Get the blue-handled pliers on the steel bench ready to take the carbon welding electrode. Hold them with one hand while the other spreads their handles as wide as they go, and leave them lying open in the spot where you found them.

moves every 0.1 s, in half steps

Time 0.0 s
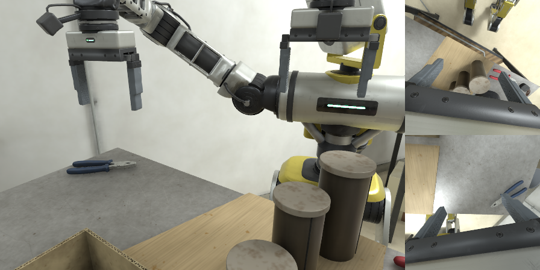C519 R459531380500600500408500538110e475495447 L553524370500600500592500462110e620482350

R500500500500500500482
R492504514500506500500 L500500500500486500500
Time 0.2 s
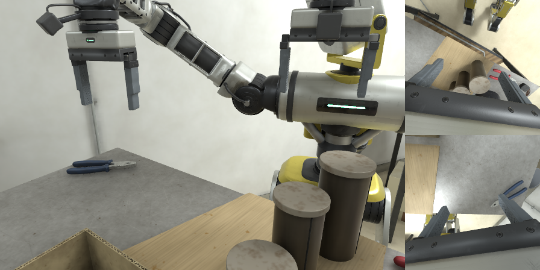C519 R459531380500600500408500539092e475495447 L553524370500600500593500463110e620482350

R481508535501516502475 L500500500500466500500
R468514559501528502500 L501500502500444500500
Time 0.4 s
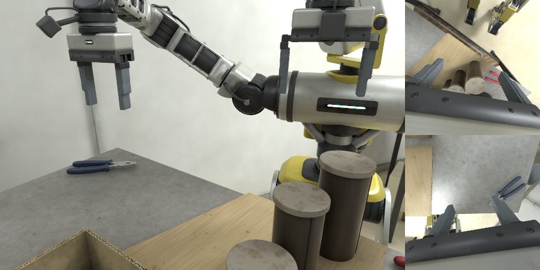C519 R457532385499600500411499546074e475497450 L553524370500600500598500479110e621482351

R458520575499538503482 L500500500500428500500e510478526
R453528581499544503500e492548565 L498500501500420500500
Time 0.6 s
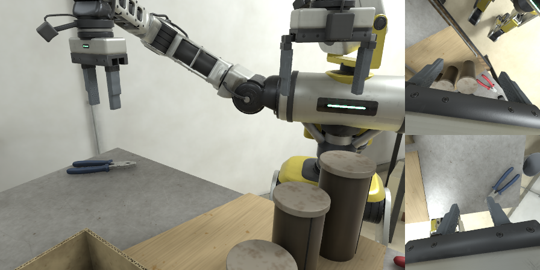C519 R452535394498600500419499559056e473502457 L553524370500600500600500508110e622479353

R455534581500546504482e505534564 L498498501500416500500
R459540573500548504500e518514560 L502500499500416500500
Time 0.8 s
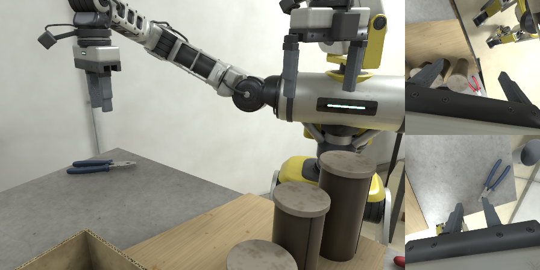C519 R447539402497600499431498573038e473506464 L552524370500600500592500540110e623477357

R461544568499550503485e522508554 L502500499500416500500
R465548562500550504500e517516547 L500500500500418500500
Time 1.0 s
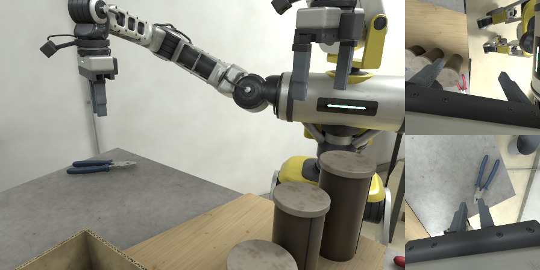C519 R443544409496600499447498585023e476508470 L553524370500600500575500567110e624474360

R470554552500550504500e515518541 L498500501500418500500
R476560543499550503500e516510532 L500500500500416500500e502492516
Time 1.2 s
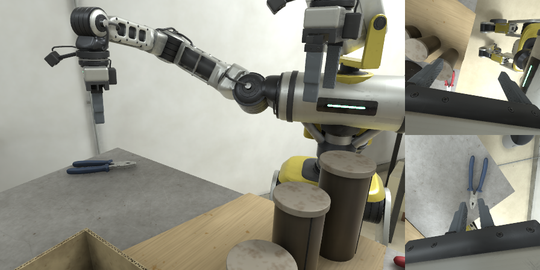C519 R440550415494600500464498593023e477510475 L553524370500600500550500587110e624472364

R479564536499550503500 L500500500500416500500e502500499
R483564523500546504500 L500500500500422500500e501498502
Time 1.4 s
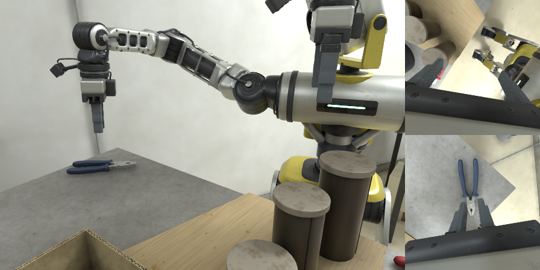C519 R437557418493600500482498598023e479510478 L553524370500600500521500598110e624472364

R488560515497540503500 L500500500500432500500e501500502
R493550509497532503500 L500500500500446500500e501502497
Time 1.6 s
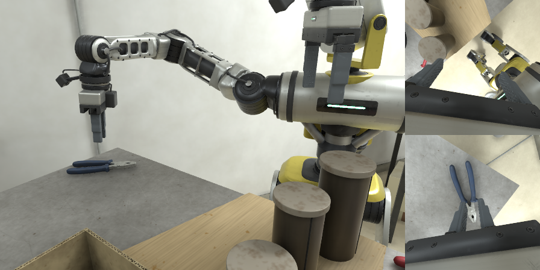C519 R436564420492600500497500600023e480510480 L553524370500600500496500600110e624472365

R497536503499524503500 L500500500500460500500
R500520500500514500500 L500500500500476500500
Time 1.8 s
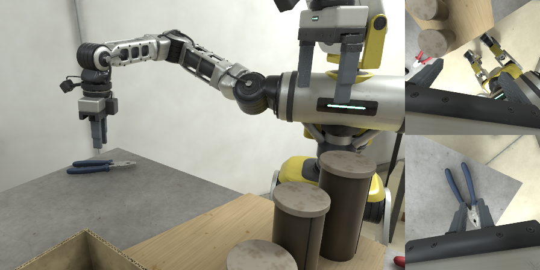C519 R436567420491600501505500600023e480510480 L552524370500600500483500599110e624472365

R501508502500504500500
R500502500
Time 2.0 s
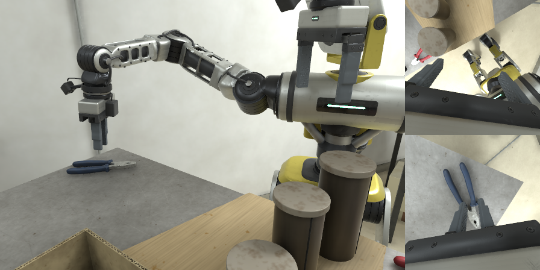C519 R436568420491600501505500600023e480510480 L552524370500600500481500598110e624472365

L502500499500500500500
hold
R494510502
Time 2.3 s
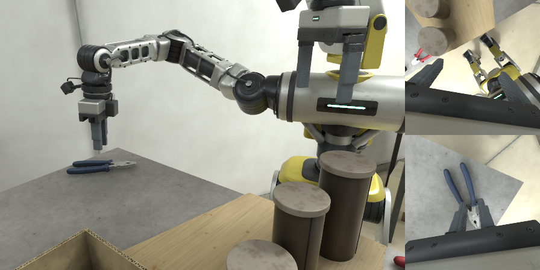C519 R436568420491600501505500600023e480510480 L553524370500600500481500598110e625472365

R484528504
R484540502
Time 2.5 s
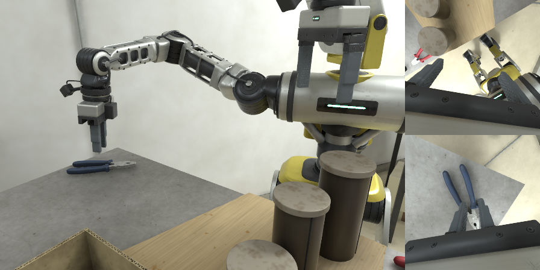C519 R434571420491600501505500600023e479511479 L553524370500600500481500598110e625472365

R489546500
R496542500
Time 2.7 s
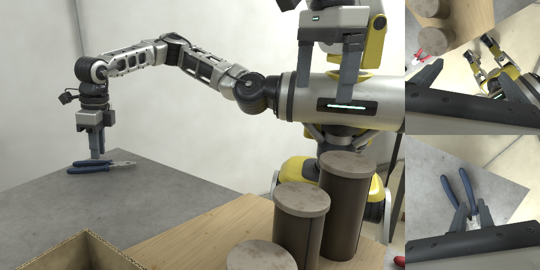C519 R433576420491600501505500600023e478512479 L553524370500600500481500598110e625472365

R498532501
R498520501
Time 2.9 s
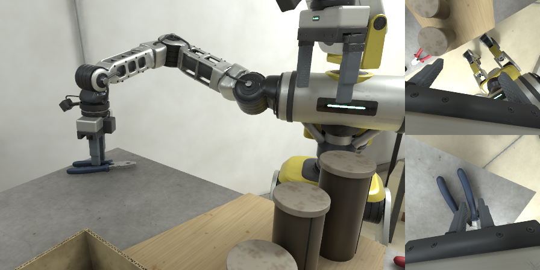C519 R433579420491600501505500600023e478513479 L553524370500600500481500598110e625472365

R498510501
R500504500500502500500
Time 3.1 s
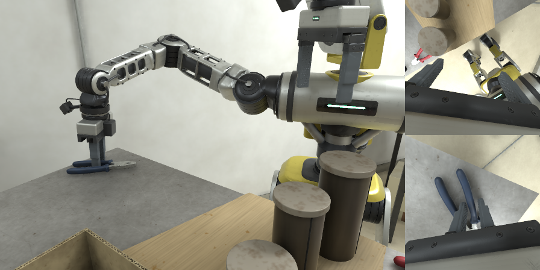C519 R433581420491600501505500600023e478513478 L553524370500600500481500598110e625472365

R500502500
hold
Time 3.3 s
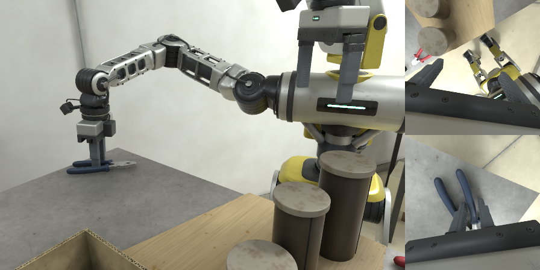C519 R433581420491600501506500600023e478513478 L553524370500600500481500598110e625472365

R500500500500500500478
hold
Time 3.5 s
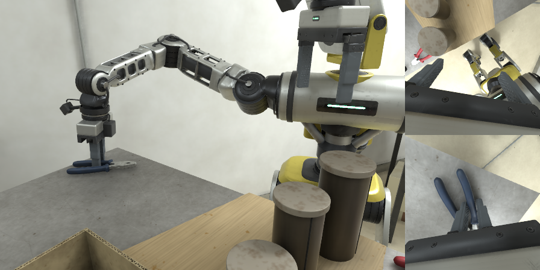C519 R433581420491600501506500600013e478513478 L553524370500600500481500598110e625472365

hold
hold
R500496500 L497498497500500500491
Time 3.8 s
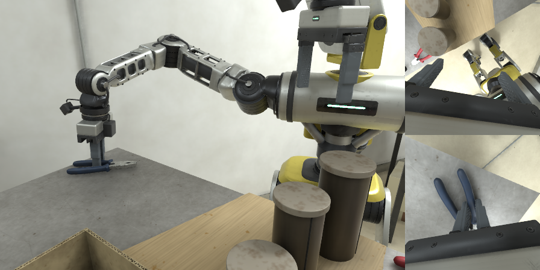C519 R433581420491600501506500600013e478513478 L553524370500600500481500598110e625472365

R500480500 L488496490504498505500
R500458500 L476492481508496510490
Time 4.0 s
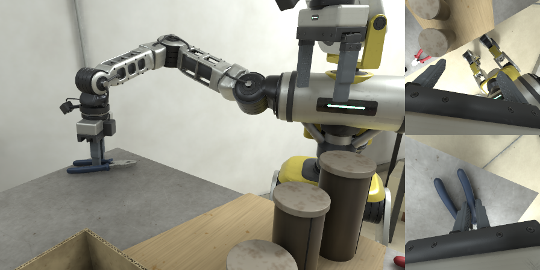C519 R433580420491600501506500600013e478513478 L551524369499600501481498598101e624472365

R503436497498498501500 L465486468514496514500
R506420493497496503500 L454482464520494518491
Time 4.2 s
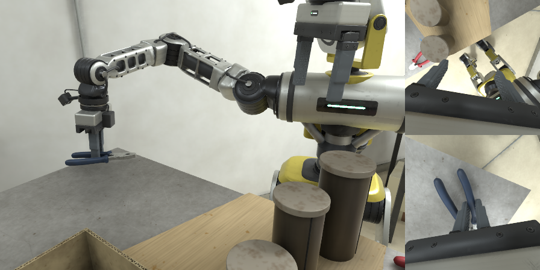C519 R433573420491600500505500600013e479512479 L548522366493600506479493598092e623474362

R511408489496490508500 L449480459523492521500
R516400486493484511500 L446478458524492525491
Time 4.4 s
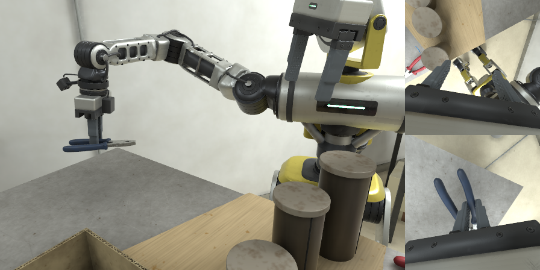C519 R434563419488599499502502600013e480510480 L542520362485598515477482596083e621477357

R522400479492478514500 L445478461526492524500
R528404472490474514500 L446480465526492524491
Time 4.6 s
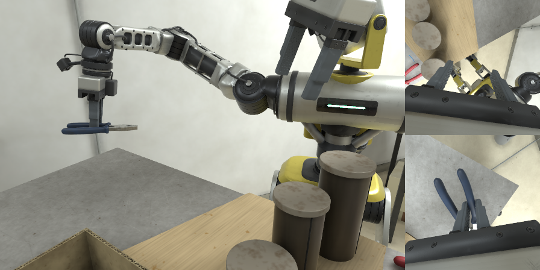C519 R436552417483598495493504600013e482508481 L536517357476594524477470593074e619481353

R536410465488470515500 L446482471525492523500
R543414461488470513500 L450480474525492523491
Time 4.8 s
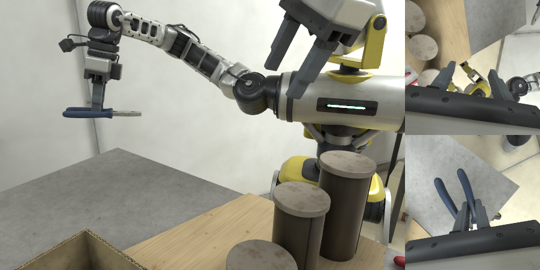C519 R440542413479597488482508598013e484507482 L530515354467589532477459588065e617484349

R552422455489470511500 L451482478527492522500
R560432450488470509500 L454484481527494522491
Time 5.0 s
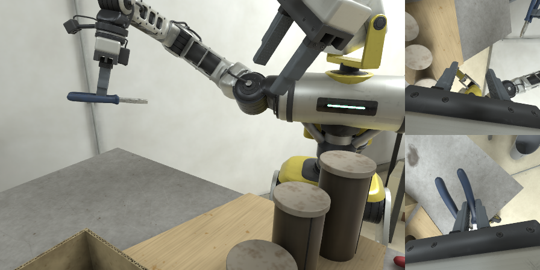C519 R446533408476595482470511595013e484506481 L524513351459582540478448583056e614488346

R565440446490472508500 L456484486527494522500
R571446444491472505500 L458484490528494524500e490528480
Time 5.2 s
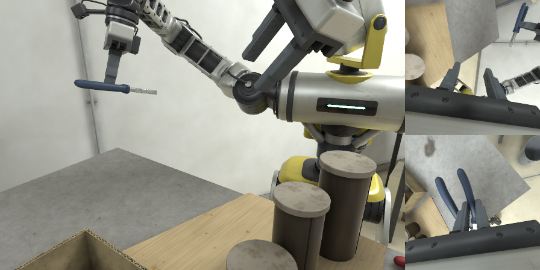C519 R453526402475594476459513591013e484504479 L519512350451573547481438577047e613492343

R576454440491472505500 L460486491528494524500
R578462439491474503500 L462488495529494521500
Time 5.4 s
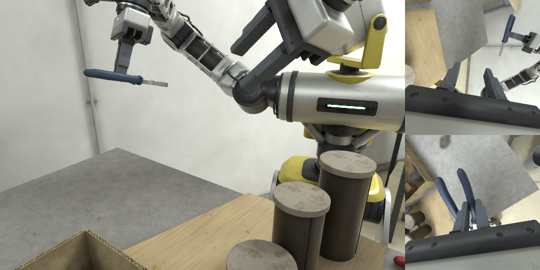C519 R461521396476592470450514585013e484500477 L515510349444563554486429569047e612495341

R580470438494474502500e514460474 L465488498529494519500
R581476436494476502500e517454470 L467490502529496519500
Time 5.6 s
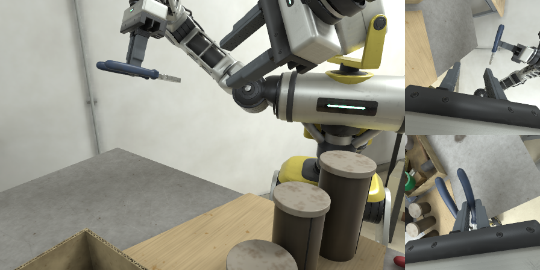C519 R470517389478592466441515580013e486496474 L511509348439553559490421560047e610499339

R583482435496478500500e517456466 L469490507529496521500
R581486438496478500500 L470494511529496521500
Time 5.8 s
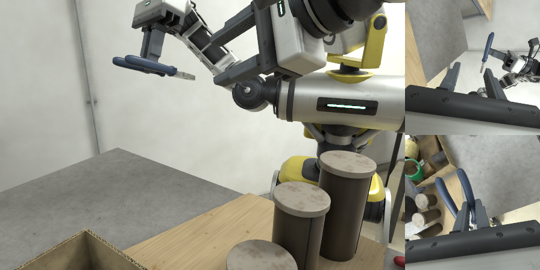C519 R479515382481591463435516574013e488490470 L507508349434541563496414551047e610503336

R573490445497480499500 L476496511526496518500
R564494453497486499500e505474462 L481494511523498515500
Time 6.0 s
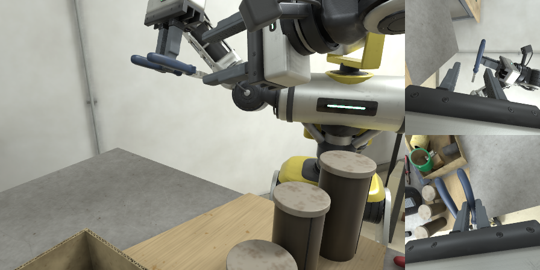C519 R488514376484591461429516568013e490486466 L504507350431529566501409542047e610507334

R548496463497490499500e494488468 L487496511517500511500
R531498476499492498500 L490500508511500507500
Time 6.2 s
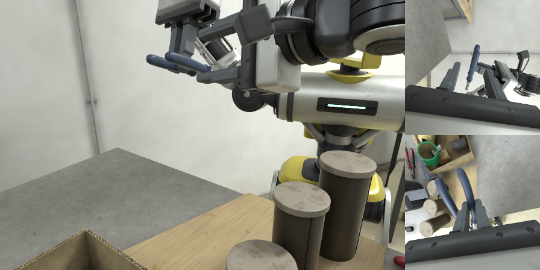C519 R494514372485591460426516565013e489485462 L503507352430522568505407535047e610510333

R513498489 L495498504506500504500
R503498497
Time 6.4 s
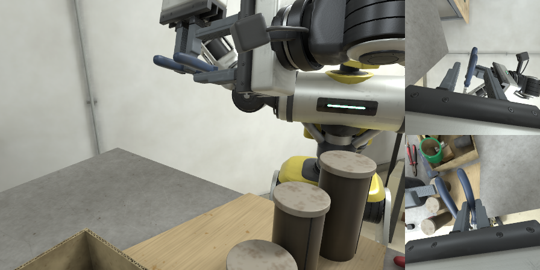C519 R496514370486591460425517564013e490484460 L502507352429519568507406533047e610511332

hold
hold
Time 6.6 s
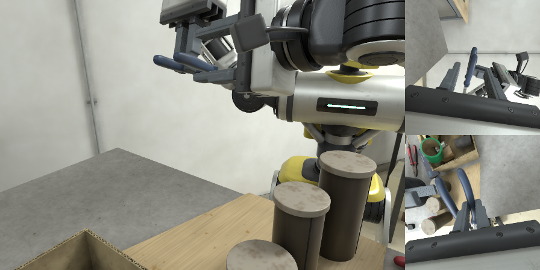C519 R496514370486591460425517564013e490484460 L502507352429518568507406533047e609511332

L490504512
L477506524
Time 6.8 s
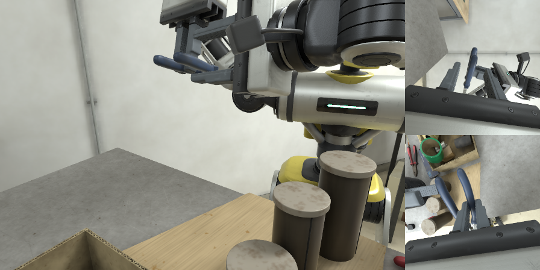C519 R496514370486591460425517564013e490484460 L501507354429519568507406533047e609511333

L472508528
L475506524502498499489
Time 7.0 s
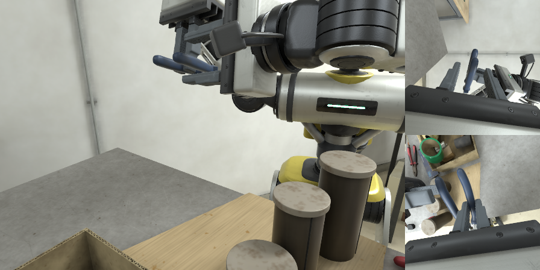C519 R495514370486591460425517564013e490484460 L497508357429519568507406533045e606512334

L481504518
L489502511500500500500
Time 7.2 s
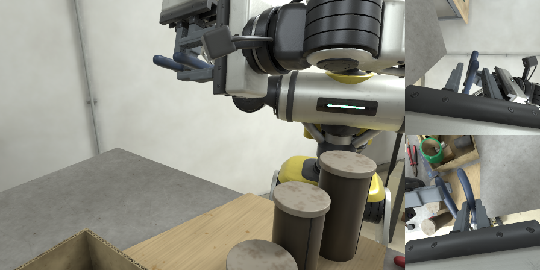C519 R495514370486591460425517564013e490484460 L496508358429518568506406532036e605512334

L495502504
hold
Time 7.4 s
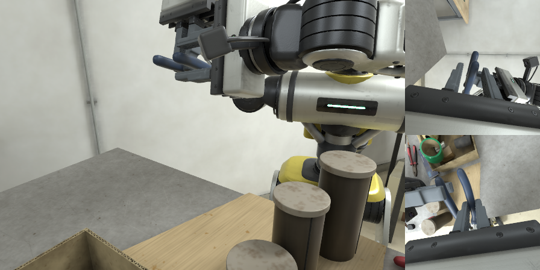C519 R495514370486591460425517564013e490484460 L495509359429519568506406532036e604512335

L500500500500500500464
hold
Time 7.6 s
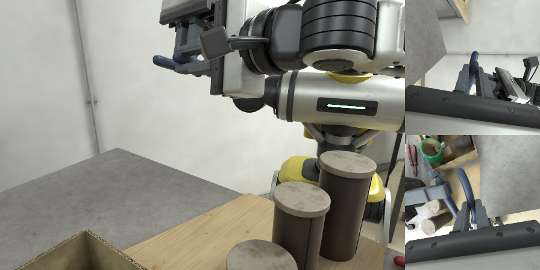C519 R495514370486591460425517564013e490484460 L495509359429519568506406532015e604512335

hold
hold
L502500499500498500500
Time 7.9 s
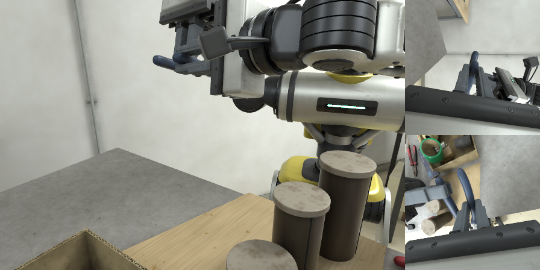C519 R495514370486591460425517564013e490484460 L495509359429518568506406532015e604512335

L507498497501490502500
L516498492500482506500
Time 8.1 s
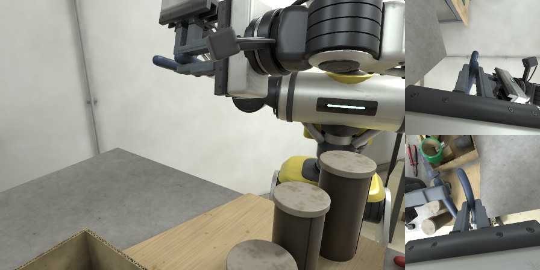C519 R495514370487591460425517564013e489484460 L496508358425517564506406532015e606512334

L524496491502474510500
L530498489502470512500
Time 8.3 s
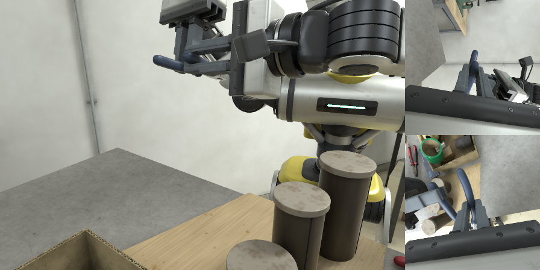C519 R495514370486591460425517564013e489484460 L499508357418513555506406532015e614511331

L533498490502468512500
L533500492502468510500
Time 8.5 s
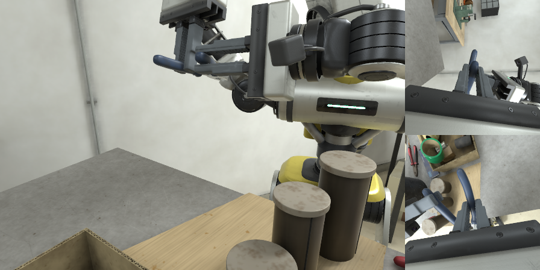C519 R496514370487591460425517564013e489484460 L503508356411509544506406532015e622510329

L532500494502468510500
L533500496502468512500
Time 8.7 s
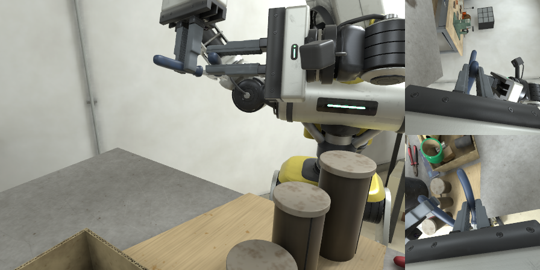C519 R495514370487591460425517564013e489484460 L506508355405505532506405532015e628509328

L533502498502468512500
L532502501500468513500
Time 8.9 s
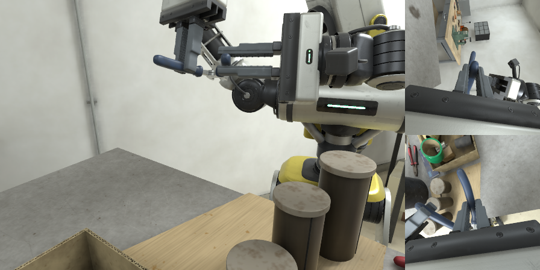C519 R496514370487591460425517564013e489484460 L510509355402500519506405532015e633507328

L527500503500474511500
L520500503500480506500
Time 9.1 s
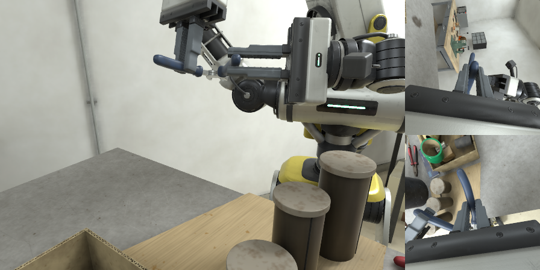C519 R496514370486591460425517564013e489484460 L513509356401496509507406533015e636506329

L513500501501486504500
L509500501501490504500
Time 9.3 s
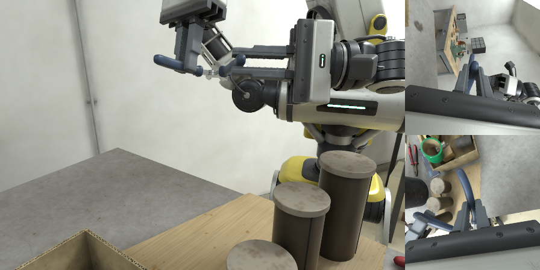C519 R496514370487591460425517564013e489484460 L514509356400495505506406532015e636504330

hold
L504500499
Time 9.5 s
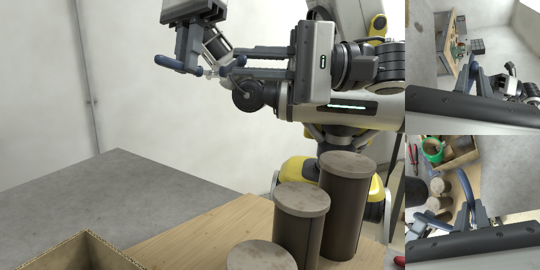C519 R496514370487591460425517563013e489484460 L514509356400494503506406532015e636504330

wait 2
L500500500
hold
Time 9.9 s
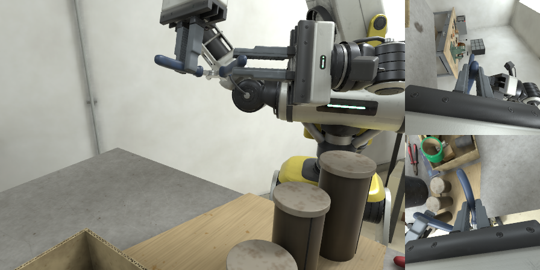C519 R496514370487591460425517563013e489484460 L514509356400494503506406532015e636504330

hold
hold
L500500500
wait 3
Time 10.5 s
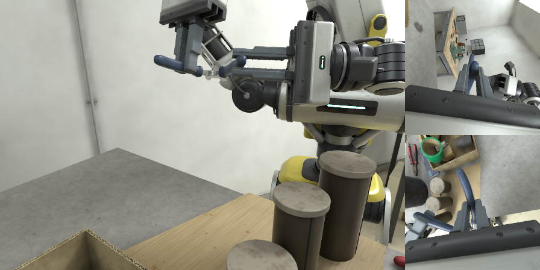C519 R496514370487591460425517563013e489484460 L514509356400494503506406532015e636504329

L502500499500500500521
hold
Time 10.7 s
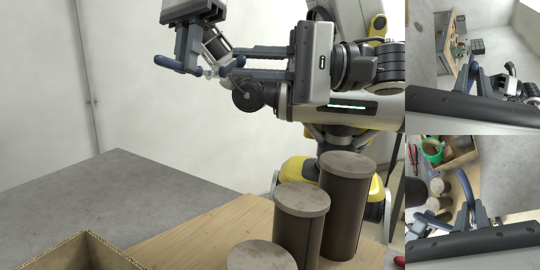C519 R495514370487591460425517564013e489484460 L514509356400494504506406532032e636504329

hold
hold
hold
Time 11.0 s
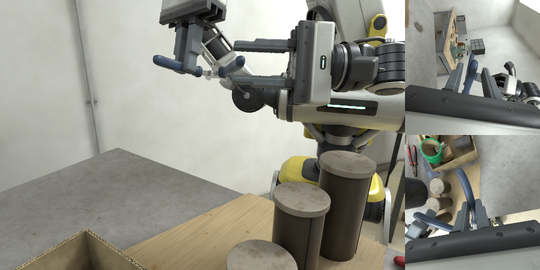C519 R495514370486591460425517564013e490484460 L514509356400494503506406532036e636504329

L515500501
L540500498500500500519
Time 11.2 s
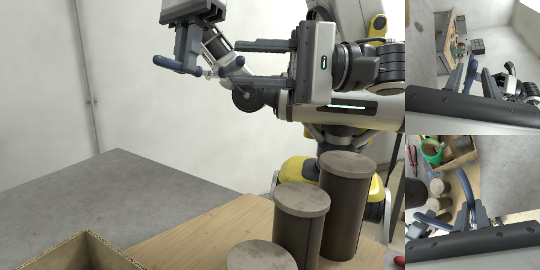C519 R495514370486591460425517564013e490484460 L515509356400494503506406532036e638504329

R495498508498502501500 L561502497
R480498520500508500500 L570504498500500500522
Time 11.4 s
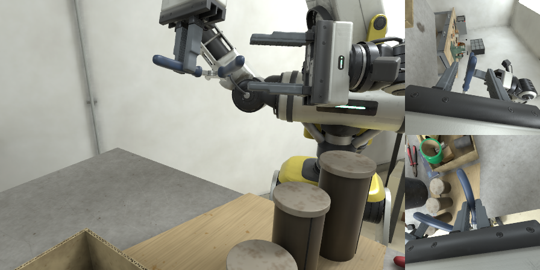C519 R495514371486590460426517565013e489484461 L522509355400494503506406532055e644505329

R459500534499514498500 L562504500
R445502546500520500500 L549502499
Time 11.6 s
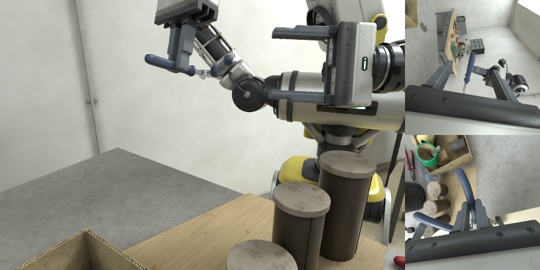C519 R491514374484590460429517568013e488487464 L529510355400494503507406532075e652506330

R432506559502526499500 L528502500
R425510568504530499500 L511500500
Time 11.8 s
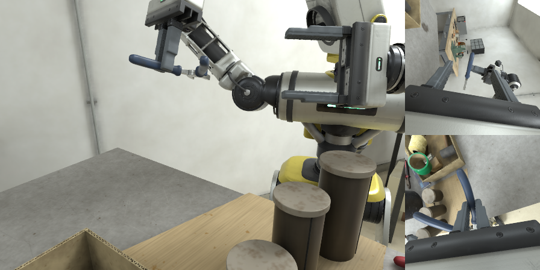C519 R483515381481591463436517575013e486491468 L533510355400494503506406532075e656507331

R420516570504534499500
R420520570504536499500e493540539
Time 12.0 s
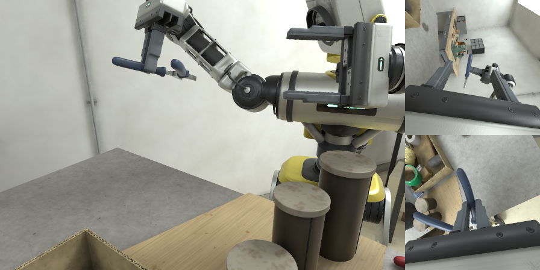C519 R474517388477591466446517582013e484496473 L533510355400494503506406532075e656507331

R426524570506536498500
R429528567505536496500 L500500500
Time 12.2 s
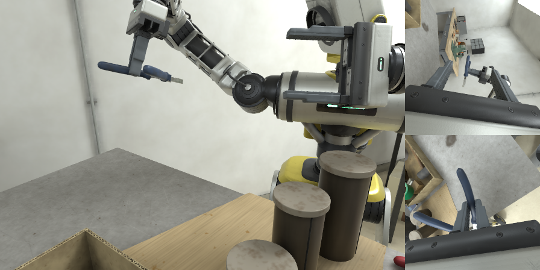C519 R466519396473592471458516589013e484500477 L533510355400494503506406532075e656507331

R434534563507536495500
R439538559507536495500
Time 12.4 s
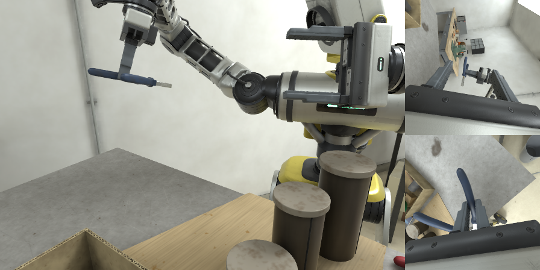C519 R459523403472593477470515594013e483505479 L533510355400494503506406532075e656507331

R444542555506536493500
R449548551507536491500e506512517
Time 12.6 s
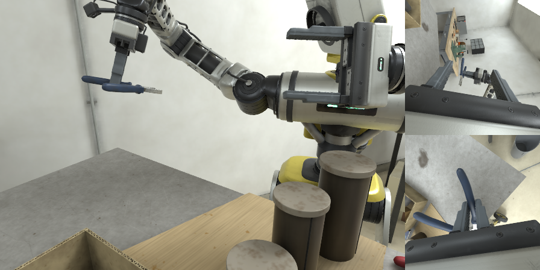C519 R452528409471594483484513598013e483508481 L533510355400494503506406532075e656507331

R455552546507536491500
R460554542507536491500
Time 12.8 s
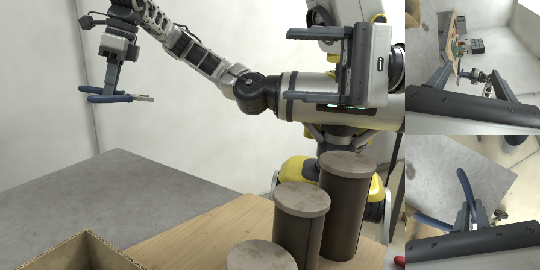C519 R447534414473596489498510599013e484508483 L533510355400494503506406532075e656507331

R465558537505534490500
R468560533504534488500
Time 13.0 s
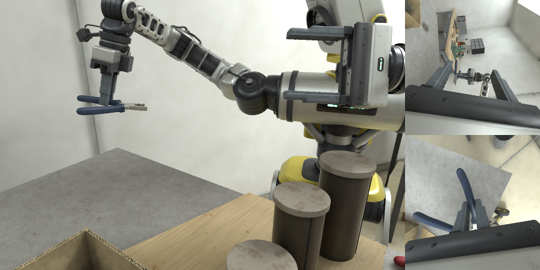C519 R443541418476597495512508599013e484509484 L533510355400494503506406532075e656507331

R474564529506534487500
R479570525505532485500
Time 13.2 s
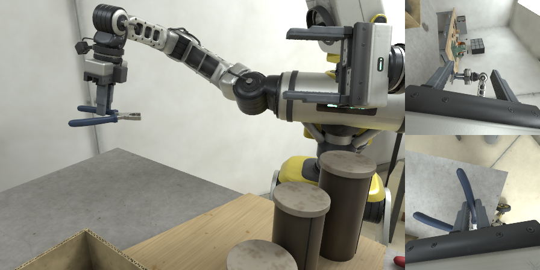C519 R440548421480598500525505597013e484510484 L533510355400494503506406532075e656507331

R482576521503530484500
R485584518501530485500
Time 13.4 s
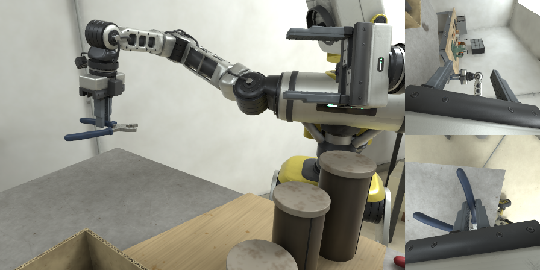C519 R438557424487599503536502593013e482511483 L533510355400494503506406532075e656507331

R490584512500522489500
R493578509500512494500
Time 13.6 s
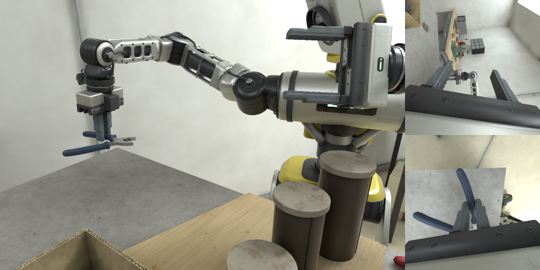C519 R436567425492600505545500589013e481513483 L533510355400494503506406532075e656507331

R496564506
R499550503500502500500
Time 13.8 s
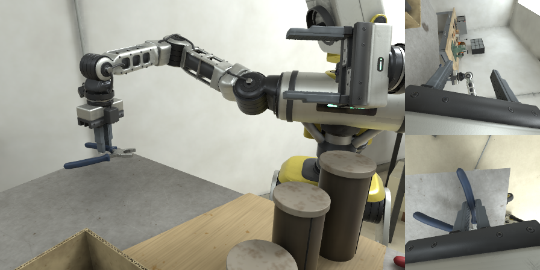C519 R436574426493600505547499588013e481514483 L533510355400494503506406532075e656507331

R500536500
R500522500
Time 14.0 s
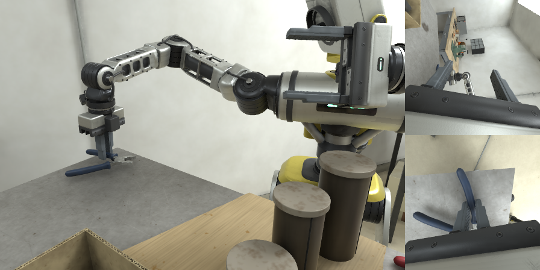C519 R436579426493600505548499588013e480514482 L533510355400494503506406532075e656507331

R501512502500502500500
R503506503500506500500
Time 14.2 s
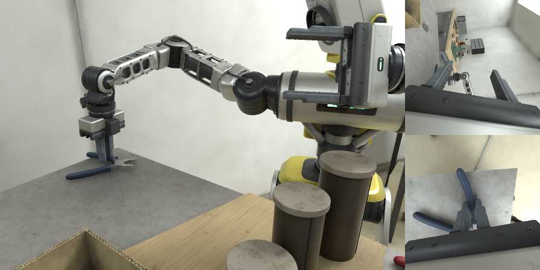C519 R436581426493600506548499588013e480514482 L533510355400494503506406532075e656507331

hold
hold
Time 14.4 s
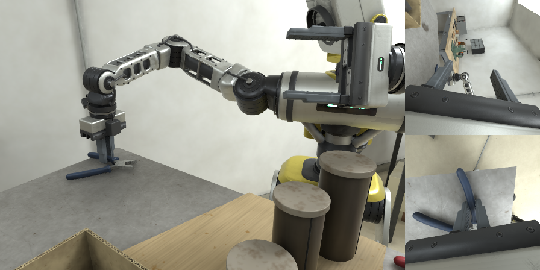C519 R436581427493600505550499587013e480514482 L533510355400494503506406532075e656507331

R500500500500500500517
R500502500
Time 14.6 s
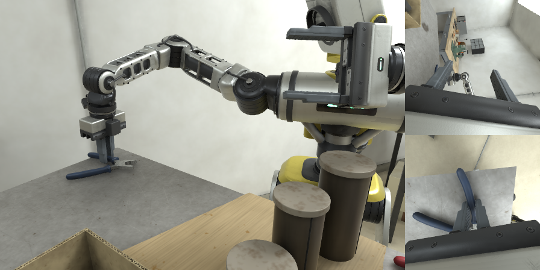C519 R436581427493600505550499587015e480514482 L533510355400494503506406532075e656507331

hold
hold
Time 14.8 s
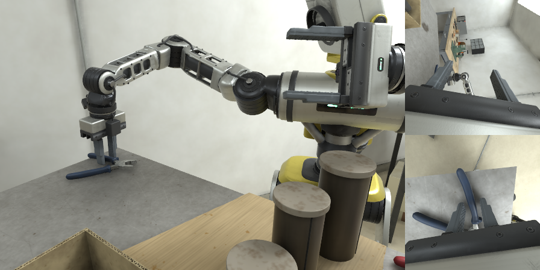C519 R436581427493600505550499587030e480514482 L533510355400494503506406532075e656507331

hold
R502488499
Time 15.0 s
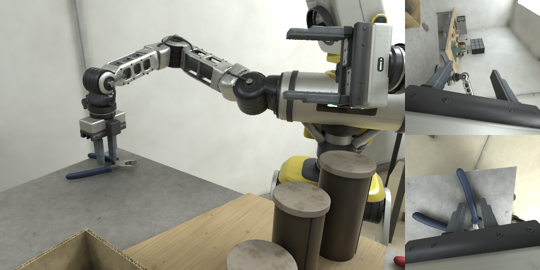C519 R436581427493600505550499587030e480514482 L533510355400494503506406532075e656507331

R502468499500500500506
R506444498
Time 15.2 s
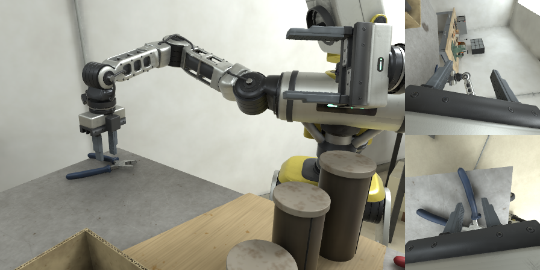C519 R437576427493600505550499587036e481513483 L533510355400494503506406532075e656507331

R511424496500500500520
R520418497
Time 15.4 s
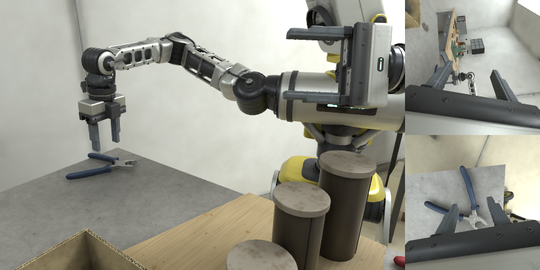C519 R438567426493600505550499587056e482512483 L533510355400494503506406532075e656507331

R525424499500500500519
R525440499
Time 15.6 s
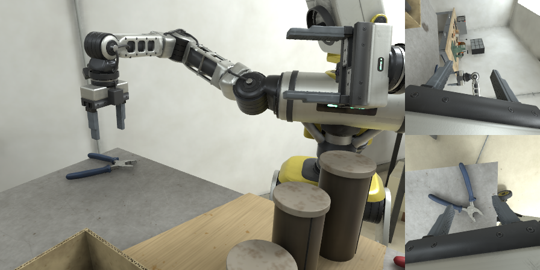C519 R441559426492600505550499587075e483510484 L533510355400494503506406532075e656507331

R522458501
R513478500
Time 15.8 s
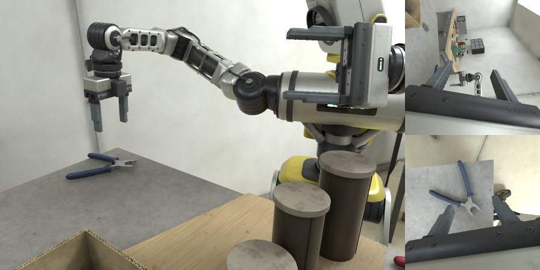C519 R443555426492600505550499587075e485509484 L533510355400494503506406532075e656507331

R506492500
hold
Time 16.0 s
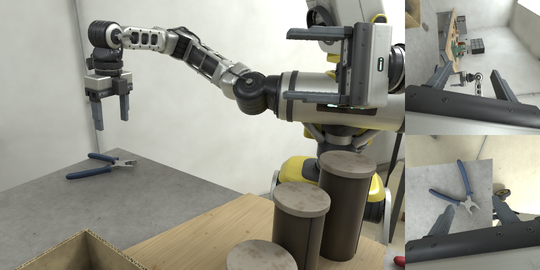C519 R444555426493600505550499587075e485509484 L533510355400494503506406532075e656507331

hold
hold
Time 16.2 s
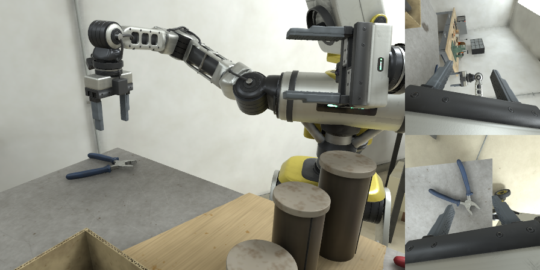C519 R444555426493600505550499587075e485509484 L533510355400494503506406532075e656507331

hold
hold
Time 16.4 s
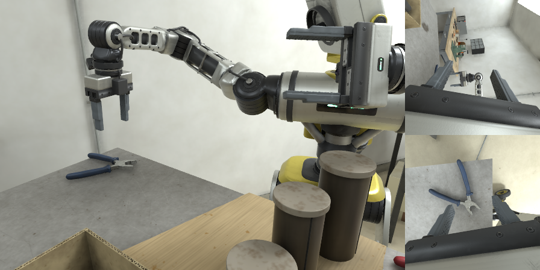C519 R444555426493600505550499587075e485509484 L533510355400494503506406532075e656507331

hold
hold
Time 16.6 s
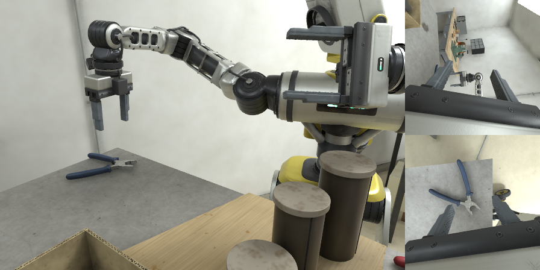C519 R444555426493600505550499587075e485509484 L533510355400494503506406532075e656507331

done
